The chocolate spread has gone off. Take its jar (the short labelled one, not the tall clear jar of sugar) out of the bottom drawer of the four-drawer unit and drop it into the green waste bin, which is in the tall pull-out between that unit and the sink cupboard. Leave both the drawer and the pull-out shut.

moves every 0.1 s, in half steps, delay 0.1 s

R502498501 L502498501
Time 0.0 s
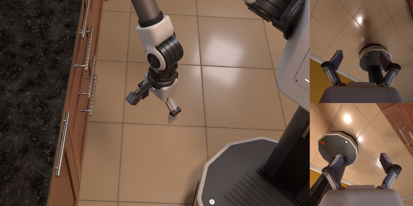C553 R513729417500600500430500571096e489607449 L572729267500600500430500572096e600606294

R502494501 L502496501
R502484501e500484492 L502486501e499490498
R504470501e499470489 L502470501e499476498
R504456501e500456492 L502456501e499462498
R504446501e504450501 L504446501e502454501
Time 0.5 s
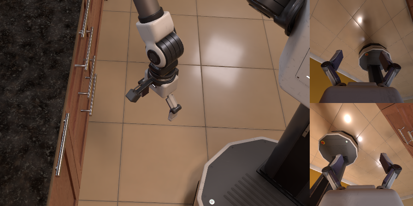C553 R513725417500600500430500571096e489604450 L572725267500600500430500572096e600603294

R502444501e503448503 L504446501e502454501
R502448501e502450501 L502448501e500456500
R502452501e502452494 L502452499e499458498
R502454501e500454492 L501454498e499460498
R502456501e498454491 L502456499e499460498
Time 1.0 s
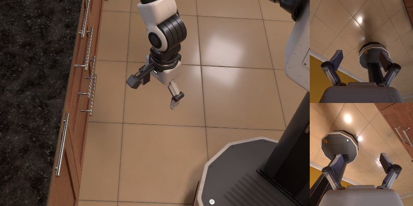C553 R513712417500600500430500571096e490592451 L572712267500600500430500572096e600591294

R502456501e499454489 L502456501e497462497
R502454501e498454491 L504454501e499460498
R502454501e500452492 L504454501e499460498
R504454501e500454492 L504456501e499462498
R504456501e499454489 L502456501e499462498
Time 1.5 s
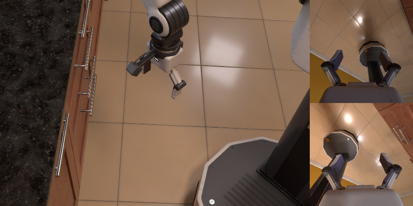C553 R513701417500600500430500571096e490581451 L572701267500600500430500572096e600579294

R502460501e496458484 L502462501e495466496
R502472501e495468480 L502474501e495476495
L502488501
hold
hold
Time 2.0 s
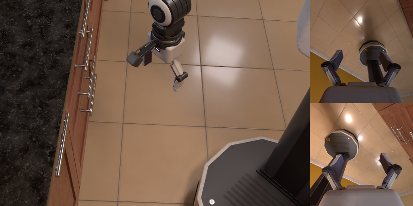C553 R513695417500600500430500571096e489573449 L572695267500600500430500572096e600572294

hold
hold
R498498499501498502494
R474502497509494511500
R448506492517488519489
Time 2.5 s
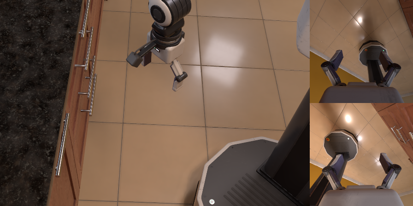C553 R512695417499600501429499571091e489573449 L572695267500600500430500572096e600572294

R433508485522484525500
R434508483523482527495
R436508482523482527500
R441508479523482527494
R445510474523484529500
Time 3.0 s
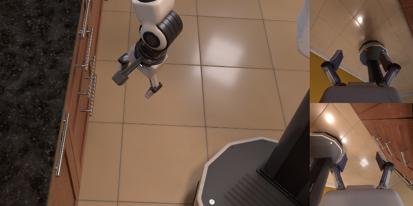C553 R496697413477596518424471557076e493569421 L572695266500600500430500572096e600572294

R450512471523484529495
R453512468521482529500
R455514467520482531495
R460514464518482532500
R465514463518484530494
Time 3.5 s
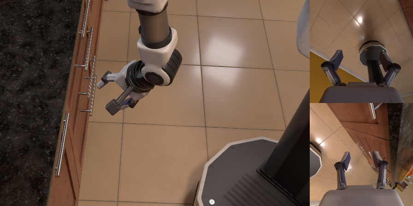C553 R483701405451582530428442538062e503577392 L572695266500600500430500572096e600571294

R468514460518482532500 L502498501
R470516458516482532495
R475516456516482532500
R475514456516484532494
R476512454515482533500
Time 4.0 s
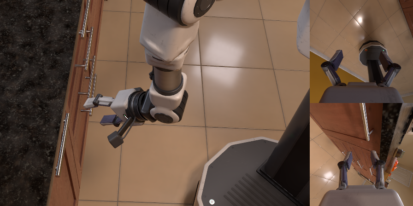C553 R475705394427561532442421518048e512592373 L572695266500600500430500572096e600571294

R474510453514482533495
R470510450514484533500
R469508454514486531500
R481504472509490521500
R493500490
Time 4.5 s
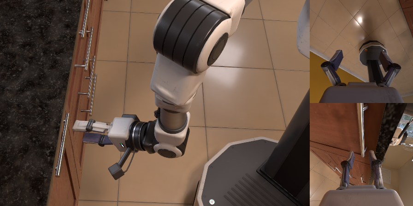C553 R468708381410535527464407501040e518609366 L572695266500600500430500572096e600571294

hold
hold
hold
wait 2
R501498504
hold
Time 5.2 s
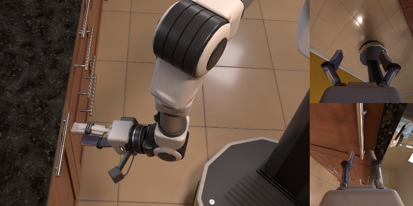C553 R468708381409533526466406500040e518611365 L572695266500600500430500572096e600571294

hold
hold
R477504506
R457512511
R446518516
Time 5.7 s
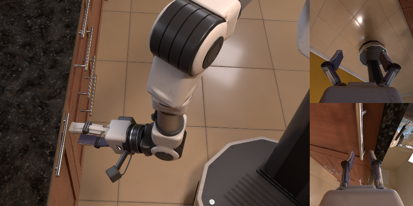C553 R465709381409533526466406500040e517612366 L572695266500600500430500572096e600571294

R448518514
R468510510
R488502505
hold
R502496501499500502460
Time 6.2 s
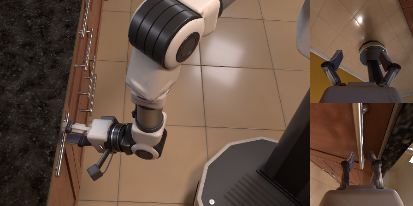C553 R456712384409533526466406500040e509615373 L572695266500600500430500572096e600571294

hold
hold
R501500502
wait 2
R504496501500498500500
R525496501497490497500
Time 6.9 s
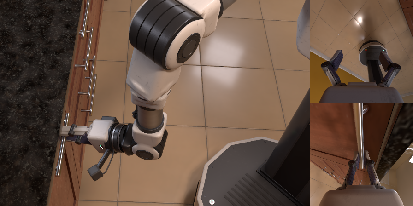C553 R456712383409533526466406500011e509615373 L572695266500600500430500572096e600571294

R549496502493482494500
R579496501490474491500
R598498501488470490500
R601498502487466488500
R598498501487466488500 L504498501
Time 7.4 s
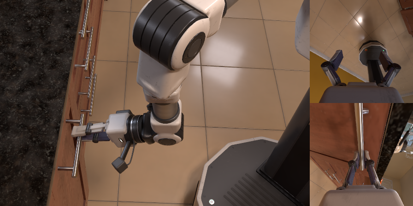C553 R469712383408539508461408500011e512613370 L572695266500600500430500572096e600571294

R593500501485466487500
R594500499484466491500
R594500499484466489500
R594498499482468489500
R587498500484470489500
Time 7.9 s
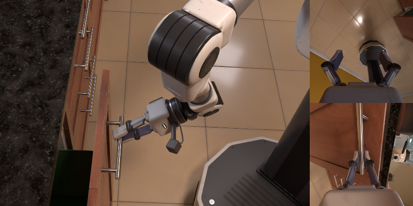C553 R492712383414546476453412500011e517618366 L572695267500600500430500572096e600571294

R573498500486476492500
R545498502491486495500 L504498501
hold
R504496501
hold
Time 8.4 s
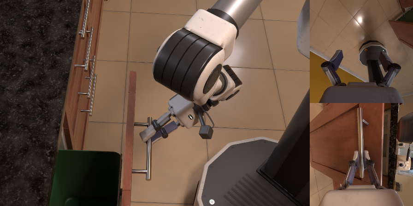C553 R507712383423548458447415500011e519626366 L572695266500600500430500572096e600571294

hold
R501496502500498500522
hold
hold
hold
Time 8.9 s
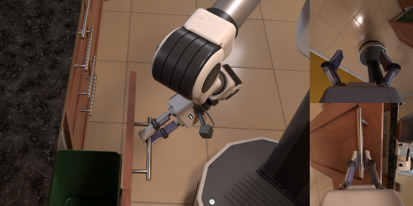C553 R506712383423548458447415500027e518626366 L572695266500600500430500572096e600571294

hold
hold
R518492511500500500505
R546480528501500498500
R568490546504500495500
R572520560509500490500
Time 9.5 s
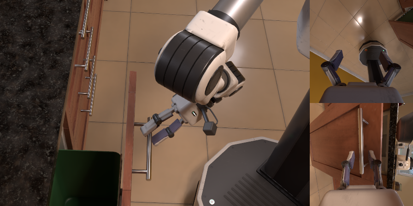C553 R510710385424549458447415500038e521628365 L572695266500600500430500572096e600571294

R559552571512504489500
R533572580512510489500
R509578586510514493500
R491576589510516494500
R481574590509518496500
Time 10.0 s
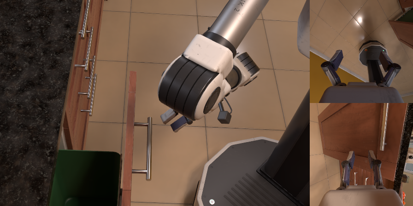C553 R521722403426558466440420496038e521648371 L572695266500600500430500572096e600572294

R471568589507518498500
R466562592506516500500
R461556593506514500500
R459554592506512502500
R455552593504512501500
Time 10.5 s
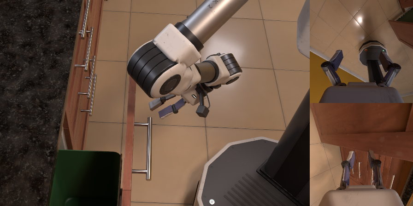C553 R514740425422560480439421499038e507662396 L572695266500600500430500572096e600572294

R451548594504510501500
R449544594504510499500
R449542594504510499500
R447540593506508500500
R445536592506506500500
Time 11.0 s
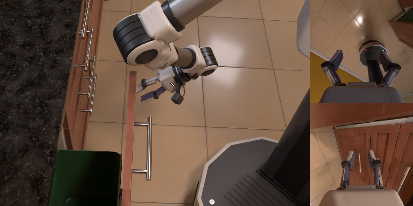C553 R501752448420559489440420502038e498667421 L572695267500600500430500572096e600572294

R443532592504506499500
R443528592504506499500
R444526594504506499500
R444522594504506499500
R444520596505504497500
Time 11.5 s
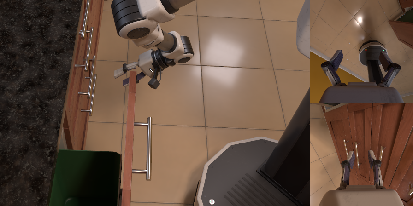C553 R486761472420559495441420502038e496667441 L572695267500600500430500572096e600572294

R442516596505504495503
R442514596505504495503
R454508574505504497503
R477502537
R495498509502502499500
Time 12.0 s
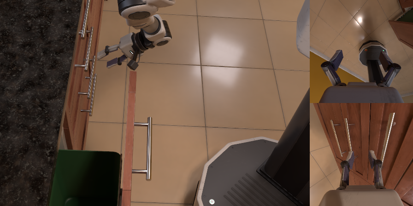C553 R471766495421561499439421500041e497667457 L572695267500600500430500572096e600572294

hold
hold
hold
hold
R502498499
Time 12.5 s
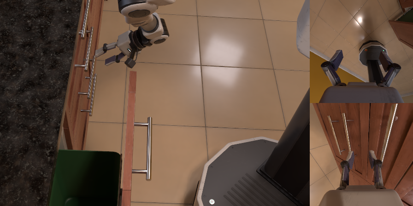C553 R470766496421562500438421500041e497666457 L572695267500600500430500572096e600572294

hold
R505498497
R505498497
hold
hold
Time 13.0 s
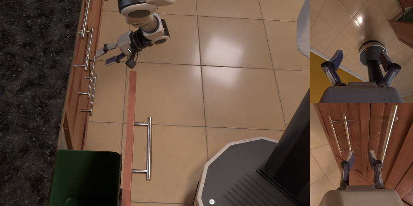C553 R471766496421562500438421500041e497667457 L572695267500600500430500572096e600572294

R502498499
R502502499 L502504501
R502512499e500516500 L502514501e498518499
R502526501e500528500 L502528499e498532499
R502538501e500540500 L504540499e498544499
R500548500e505550497 L502548501e497552497
R502552499e505554495 L502552501e497554497
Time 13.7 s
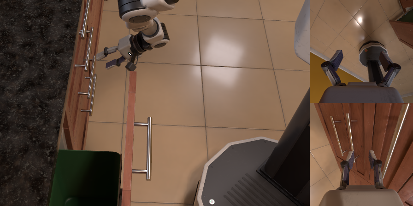C553 R471771496421562500438421500041e498672457 L572700266500600500430500572096e600577293

R502550501e505552497 L502550501e497552497
R502540501e500544500 L504542499e498546499
R502538501e500542500 L504540501e500544500
R502536501e498540501 L502538501e500544500
R502542501e499544502 L502542501e498548499
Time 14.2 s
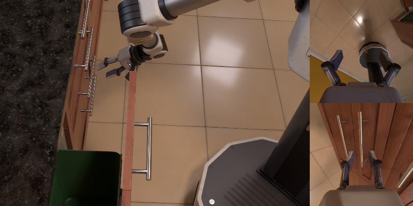C553 R471783495421561500439421500041e498684456 L572712267500600500430500572096e600589293

R502542501e500544500 L502542499e498548499
R502540501e500542500 L502540499e498546499
R502540501e500542500 L502540501e498546499
R502540501e500542500 L502542501e498546499
R502540501e500544500 L502542501e498546499
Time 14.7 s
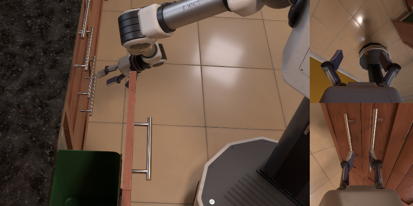C553 R471794496421562500438421500041e498695456 L572723266500600500430500572096e600600293

R500538500e498540501 L502540501e500544500
R500544500e500546500 L502544501e498548499
R502544501e500546500 L502544501e498548499
R502542499e500544500 L502542501e498548499
R502532499e493534502 L502534499e502540501
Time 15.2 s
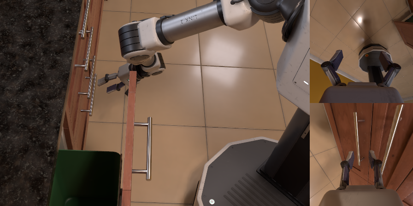C553 R471806496421562500438421500041e498706456 L572734267500600500430500572096e599611293

R500522500e491524504 L504526499e501532502
R502510501e495512505
hold
L502500501
hold
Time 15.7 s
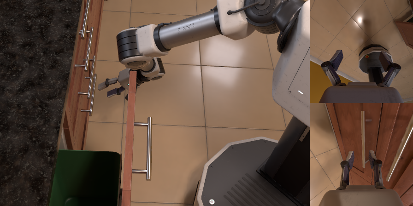C553 R471811496421562500438421500041e497711457 L572739266500600500430500572096e600616294

hold
hold
R478504498
R457512498
R452520499
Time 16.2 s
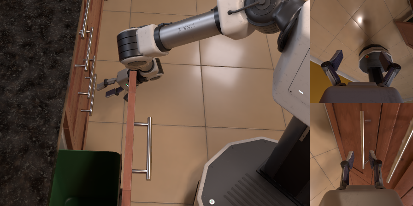C553 R468812495421561500439421500041e497711457 L572740267500600500430500572096e600617293

R461524499
R465526498500500500500
R467524499
R479514500
hold
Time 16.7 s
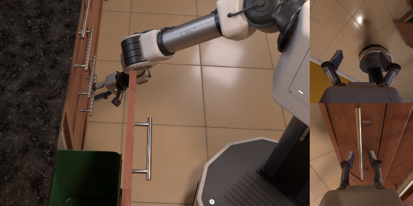C553 R458818495421561500439421500041e500716456 L572740267500600500430500572096e600617293

hold
R502498501500500500460
hold
hold
hold
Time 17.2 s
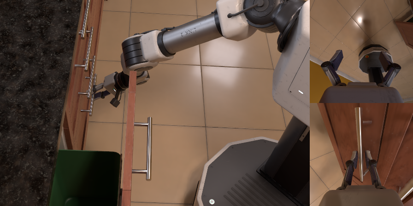C553 R458819495421562500438421500011e501717457 L572740267500600500430500572096e600617293

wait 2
R504496501
R525496501501500498500
R554496501501500496500
R591496501502500494500
R618498500501500490500
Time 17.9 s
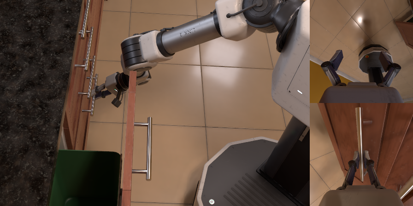C553 R460819495421562500438421500011e501717456 L572740267500600500430500572096e600617293

R627498500501500490500
R620498503501500490500
R618498502501500490500
R619498505501500490500
R622498503501500490500
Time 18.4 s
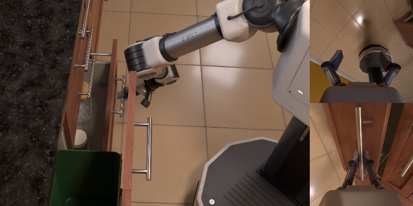C553 R489819495426567500433426501011e504721453 L572740267500600500430500572096e600617293

R622498503501500490500
R621498505501500488500
R621498505501500488500
R623498506503500488500
R621500507503500490500
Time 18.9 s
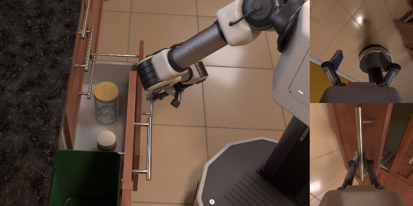C553 R517819494431572499428431501011e514731449 L572740267500600500430500572096e600617293

R608500508503500490500
R591500509503500490500
R556500509
hold
hold
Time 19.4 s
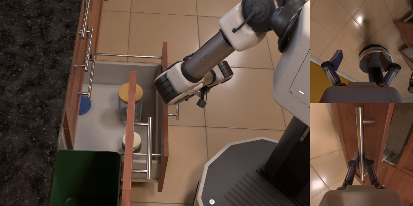C553 R539818494435576499424435501011e527740446 L572740266500600500430500572096e600617294

R504500509
hold
R504500509502500499522
hold
hold
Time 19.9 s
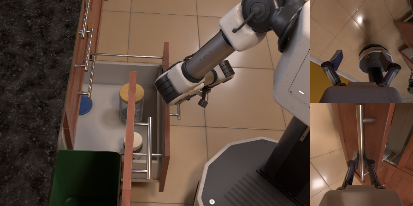C553 R540819495435576499424435500022e527740446 L572740267500600500430500572096e600617294

hold
R511482499500500500505
R530454498501502498500 L502498501
R526430497495504495507 L502498501
R495416495486510492500
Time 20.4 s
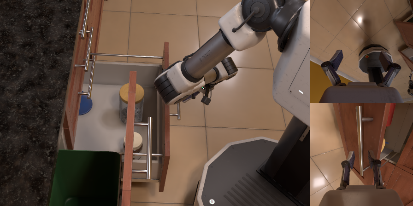C553 R544813495437577500423437501041e526740446 L572740267500600500430500572096e600617294

R458418488476514489508
R430432482470516489500
R411450477467516493507
R401466474466516495500
R400488470469512493508
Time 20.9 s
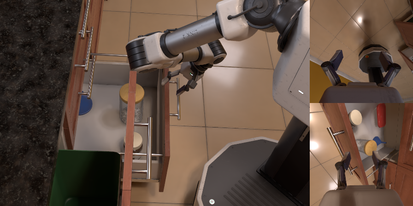C553 R529797491443581491419446523060e504720458 L572740267500600500430500572096e600617294

R402512466469508491500
R410536464473504484507
R423556464477500479500
R438570462482496474506
R450580457488496470500
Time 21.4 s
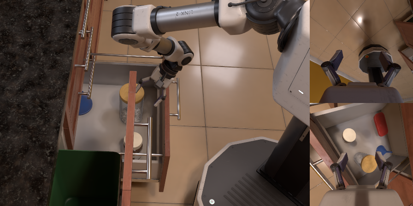C553 R507805483452584475415463538078e493700466 L572740267500600500430500572096e600617294

R464584452493496467507
R473588447495494465500
R488590447497494466508
R503588445499494466500
R509568455501496473500
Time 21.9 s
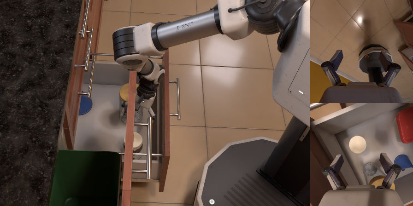C553 R500828470479592468407491536096e494708454 L572740267500600500430500572096e600617294

R507534475502498486500
hold
hold
hold
hold
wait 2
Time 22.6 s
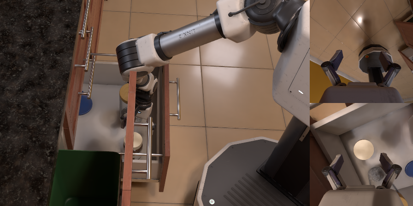C553 R501834465488594468406500534096e497714448 L572740267500600500430500572096e600617294

R499496502
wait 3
R495524496500516500500
R487548494500528500500
R486560492500528500500
R490558493499518502500
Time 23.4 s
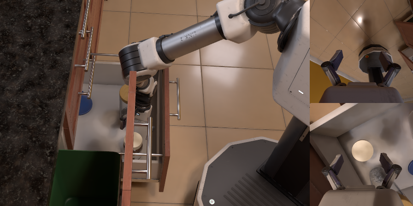C553 R499839465486594469410501543096e501718447 L572740267500600500430500572096e600617294

R494556492
R496552491
R498532493
hold
hold
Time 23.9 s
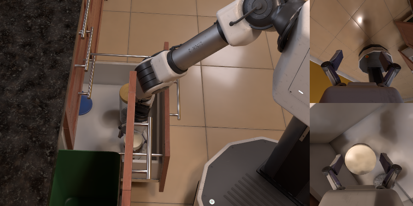C553 R497852463484594470413501549096e512730447 L572740267500600500430500572096e600617294

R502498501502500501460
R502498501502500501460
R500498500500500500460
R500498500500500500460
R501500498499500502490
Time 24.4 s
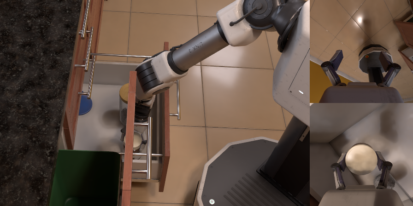C553 R497852463483594470413500550073e512730447 L572740267500600500430500572096e600617294

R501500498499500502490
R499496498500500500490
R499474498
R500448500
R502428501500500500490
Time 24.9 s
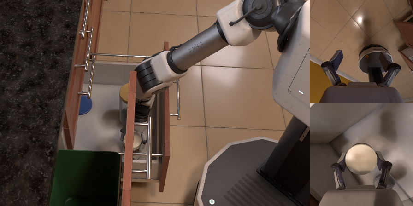C553 R497851463483594471413500550072e510728446 L572740267500600500430500572096e600617294

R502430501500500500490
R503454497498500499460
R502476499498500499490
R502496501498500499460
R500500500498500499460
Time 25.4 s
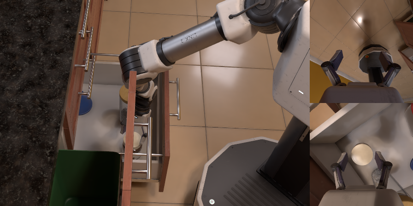C553 R497838463482594471413499550074e500717445 L572740267500600500430500572096e600617294

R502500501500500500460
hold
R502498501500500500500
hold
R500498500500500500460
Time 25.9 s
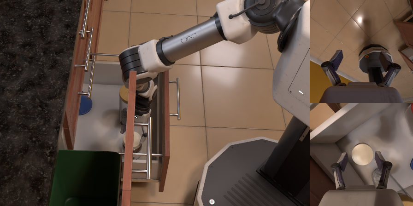C553 R497838463483594470413500550072e500717445 L572740267500600500430500572096e600617294

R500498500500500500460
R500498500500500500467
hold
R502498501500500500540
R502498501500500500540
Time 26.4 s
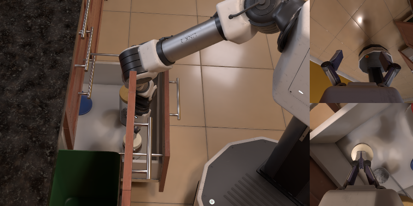C553 R497839463483594470413500550000e500717445 L572740267500600500430500572096e600617294

R500498500500500500540
R500498500500500500540
R500498500500500500540
R502498501500500500540
R502498499499500502519
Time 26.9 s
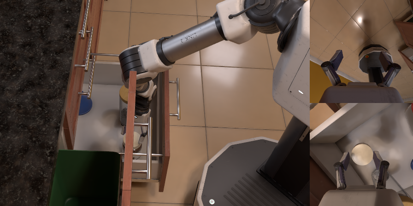C553 R497839463483594470413500550077e500717446 L572740267500600500430500572096e600617294

hold
R500498500500500500500
R500514506
R501534511
R504544507
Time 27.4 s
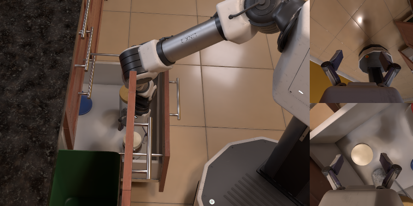C553 R497839463483594470413500550096e501718446 L572740267500600500430500572096e600617294

R500542500
R497540495
R497538495
R499526498
R501510498
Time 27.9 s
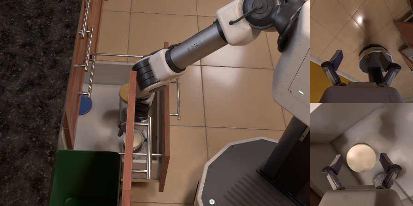C553 R497851464484594470413501550096e511729447 L572740267500600500430500572096e600617294

hold
R502498501502500501460
R500498500502500501460
R500498500500500500460
R500498500499500502460
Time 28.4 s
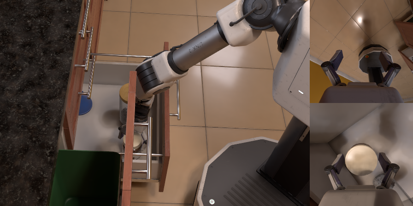C553 R497852463483594471413500550082e512730447 L572740267500600500430500572096e600617294

R501498498499500502490
R500480500500500500490
R500452500500500500490
R500432500499500502460
R501422498499500502490
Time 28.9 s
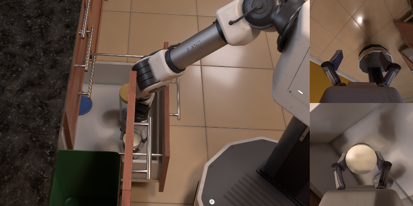C553 R497849464483594471413500550072e508726446 L572740267500600500430500572096e600617294

R502444499500500500490
R500472500500500500490
hold
hold
hold
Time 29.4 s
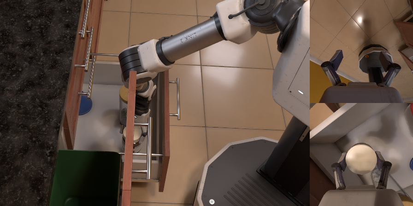C553 R497839463483594471413500550072e500717446 L572740267500600500430500572096e600617294

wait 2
R476454495502500492500
R455416491506500485500
R440392483509498484500
R444394476511498484500
R447394468510498486500
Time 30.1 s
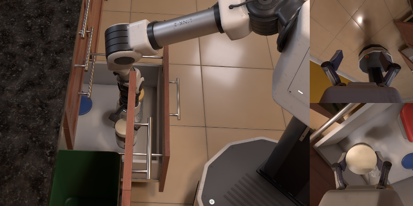C553 R488824461492597476413505550072e489700448 L572740267500600500430500572096e600617294

R451394461512498489500
R457394455510498493500
R461394447510498494500
R471396442509498496500
R478396440511496499500
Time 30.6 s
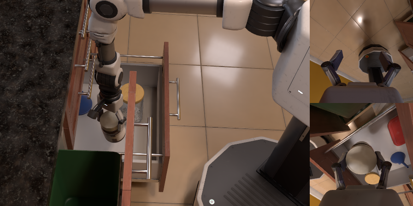C553 R477799451501599486413508549072e481669458 L572740267500600500430500572096e600617294

R489396437510496501500
R498396433508496502500
R501396430507498506500
R502400426507496506500
R500408419506496508500
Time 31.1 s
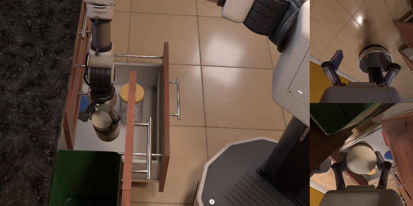C553 R474774435499600494412502547071e483647464 L572740267500600500430500572096e600617294

R498416412506496510500
R492430404506498510500
R490448397506498510500
R483472391503500511500
R478490386499502512500
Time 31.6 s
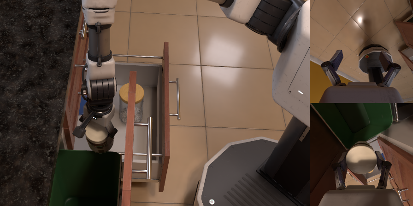C553 R471758411491600500411492545071e484630442 L572740267500600500430500572096e600616294

R468506387494504513500
R465512397490504512500
R475508433
R491500473
R501494498
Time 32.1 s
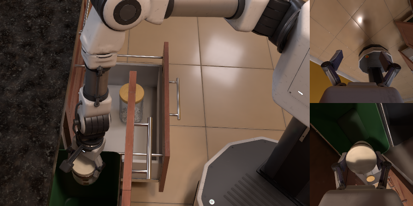C553 R464760388484599496413487548071e489631411 L572740266500600500430500572096e600616294

R503494503499500502500
hold
hold
hold
hold
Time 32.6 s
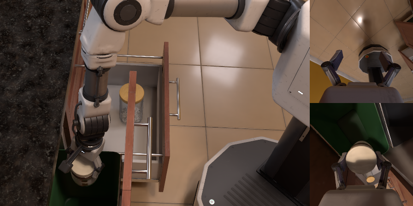C553 R464760388483598496413487548071e489631410 L572740267500600500430500572096e600616294

hold
R507494506
R509494507
hold
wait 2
R506500502500500500516
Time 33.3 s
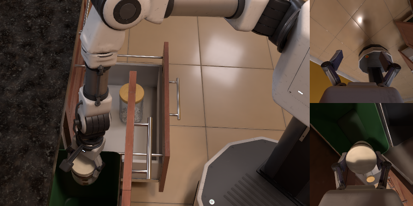C553 R464760389483598496413487548071e489631411 L572740267500600500430500572096e600616294

hold
hold
hold
hold
R504498501
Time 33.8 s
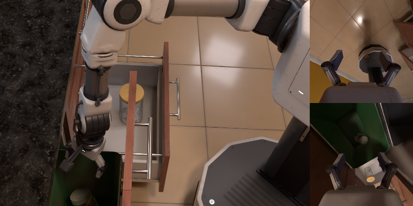C553 R464760389483599496413487548087e489631411 L572740267500600500430500572096e600616294

hold
hold
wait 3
R504500501
hold
hold
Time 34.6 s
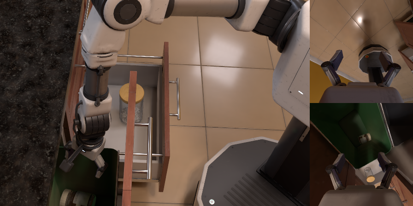C553 R464760389483599496413487548087e489631411 L572740267500600500430500572096e600616294

hold
R515510544501500496496
R523524588502500492491
R526532615503500490500
R521534618500500492496
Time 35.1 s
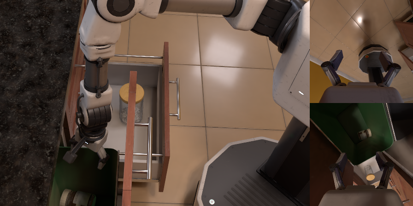C553 R466763399487599497413490548078e486633418 L572740266500600500430500572096e600616294

R519534616
R522534614501502498495
R529534612
R536534608504502501494
R552532602508500502500
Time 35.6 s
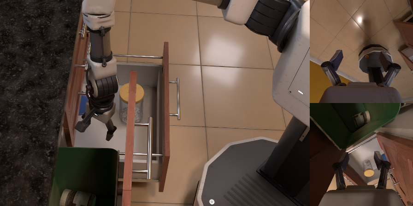C553 R471772428490599496413493548066e481642450 L572740267500600500430500572096e600616294

R568526592512498503493
R586514578515498504500
R599500561519496505491
R606478538524494511500
R602458514527490516490
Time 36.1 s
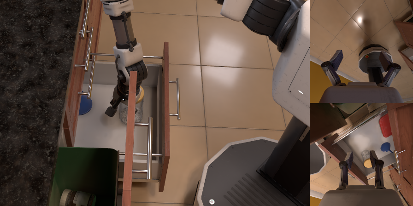C553 R491776447486599507412485545047e486651474 L572740267500600500430500572096e600617294

R586444491529488521500
R565444475531486523491
R546458461532486526500
R534478453530484527492
R527498449527482528500
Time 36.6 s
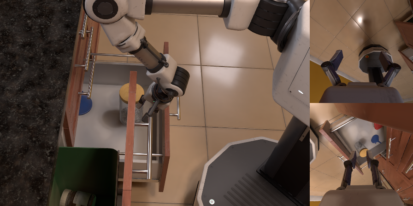C553 R507765443466590527414459529025e480652437 L572740267500600500430500572096e600617294

R523510448522480531493
R519518449515480533500
R515522448511482534495
R509524446507482535500
R503524445504482537493
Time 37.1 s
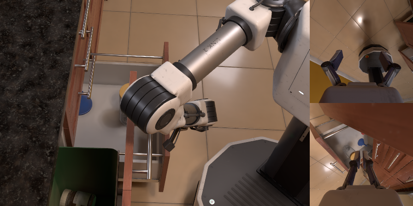C553 R512769430438572532426433508007e505671378 L572740267500600500430500572096e600616294

R497522443502484538500
R491520443500486537500
R469514456500490529500
R443508474499496518500
R420502490500498508500
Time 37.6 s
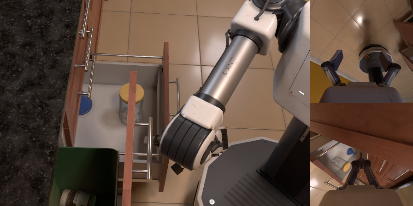C553 R508774417417550525448414500000e525685365 L572740266500600500430500572096e600616294

R409500499
R396498502
R377498503
R375498502
R377498503
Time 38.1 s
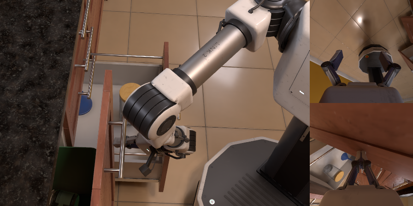C553 R483774416416549524450414499000e506678379 L572740266500600500430500572096e600616294

R381498502
R387496501
R406496501
R433496502
R466498501
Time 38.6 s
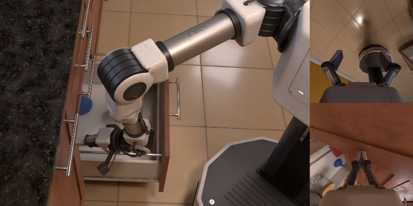C553 R456774416416549524450414500000e492671396 L572740267500600500430500572096e600616294

hold
hold
hold
hold
R502498501
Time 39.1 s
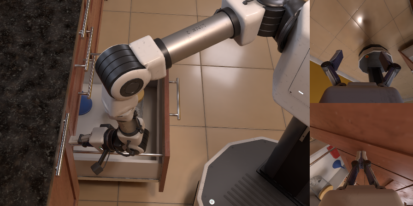C553 R453774416416549524450413500000e491670398 L572740267500600500430500572096e600616294

hold
R500498500
hold
R500498500
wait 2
R537500502
R571504506
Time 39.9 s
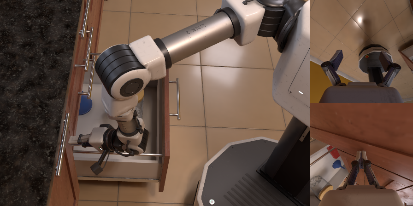C553 R453774416416549524450413500000e491670398 L572740267500600500430500572096e600616294

R595516516502502501500
R600530528504502501500
R604538538506502502500
R603538540
R605536542504500501500
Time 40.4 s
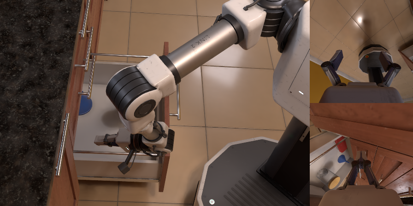C553 R474780421416548526450413498000e498681390 L572740267500600500430500572096e600616294

R605534542
R604532544
R602530543502500499500
R602528543
R604528544502498499500
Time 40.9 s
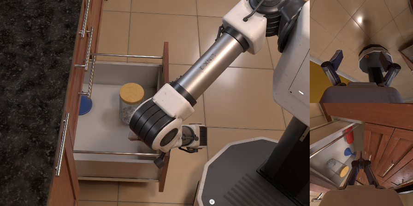C553 R500788432416547527450413496000e512701384 L572740267500600500430500572096e600616294

R605526546
R603524546
R603524546500498500500
R602530545501498498500
R593542547499500498500
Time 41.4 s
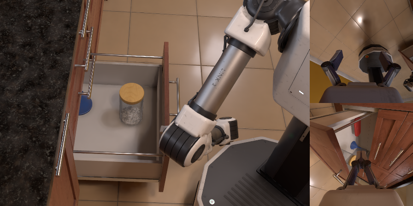C553 R527795443416547526450414495000e530721385 L572740266500600500430500572096e600616294

R581556550496502499500
R558576554494502500500
R527586551494502500500
R485570539494502500500
R450542523
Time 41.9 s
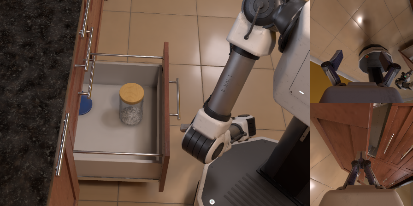C553 R543811455416548525450413498000e545738399 L572740266500600500430500572096e600617294

R426518510
R416506503
R404500502
R384500500
R377500501
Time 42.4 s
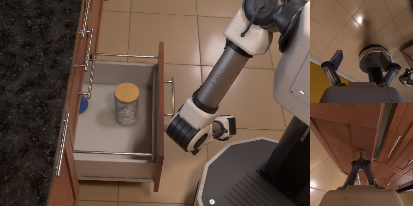C553 R527817458416549524450414499000e532736406 L572740266500600500430500572096e600617294

R377498501
R380496499
R380496499
R380496499
R380496499
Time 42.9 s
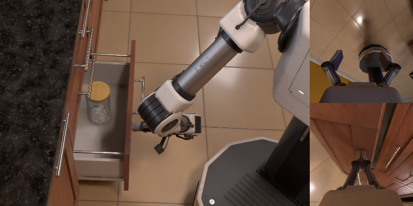C553 R497817459416549524449414499000e513725413 L572740267500600500430500572096e600617294

R380496499
R380496499
R380496499
R386496499
R407496499
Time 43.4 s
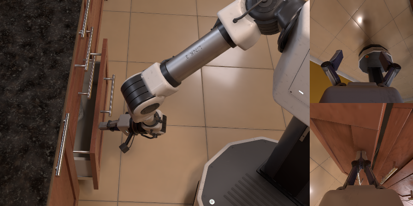C553 R468817459416549525449414499000e502717421 L572740267500600500430500572096e600617294

R440494500
R496496501
R546496500499500502510
R571498499499500502509
R575498500500500500540
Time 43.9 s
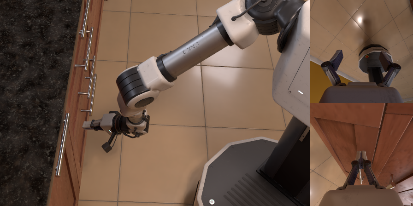C553 R458817458416549524450413500000e500715424 L572740267500600500430500572096e600616294

R575500500500500500540
R575500500500500500540
R575498500499500502540
R569498499499500502540
R546498500500500500532
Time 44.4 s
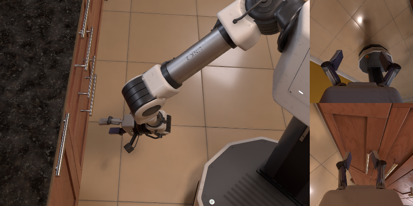C553 R476817458416549524450414500064e504719419 L572740267500600500430500572096e600616294

hold
hold
hold
hold
hold
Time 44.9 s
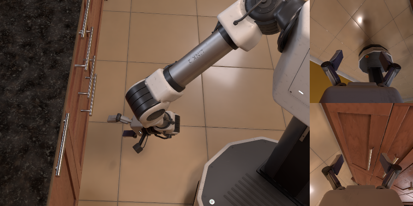C553 R482817458416549524450414500096e506720417 L572740267500600500430500572096e600616294

hold
hold
hold
hold
hold
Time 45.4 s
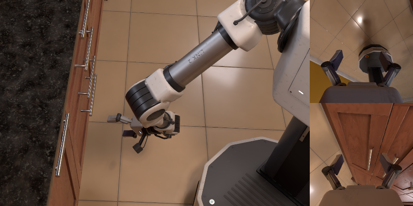C553 R482817458416549524450414500096e506720417 L572740267500600500430500572096e600616294

done
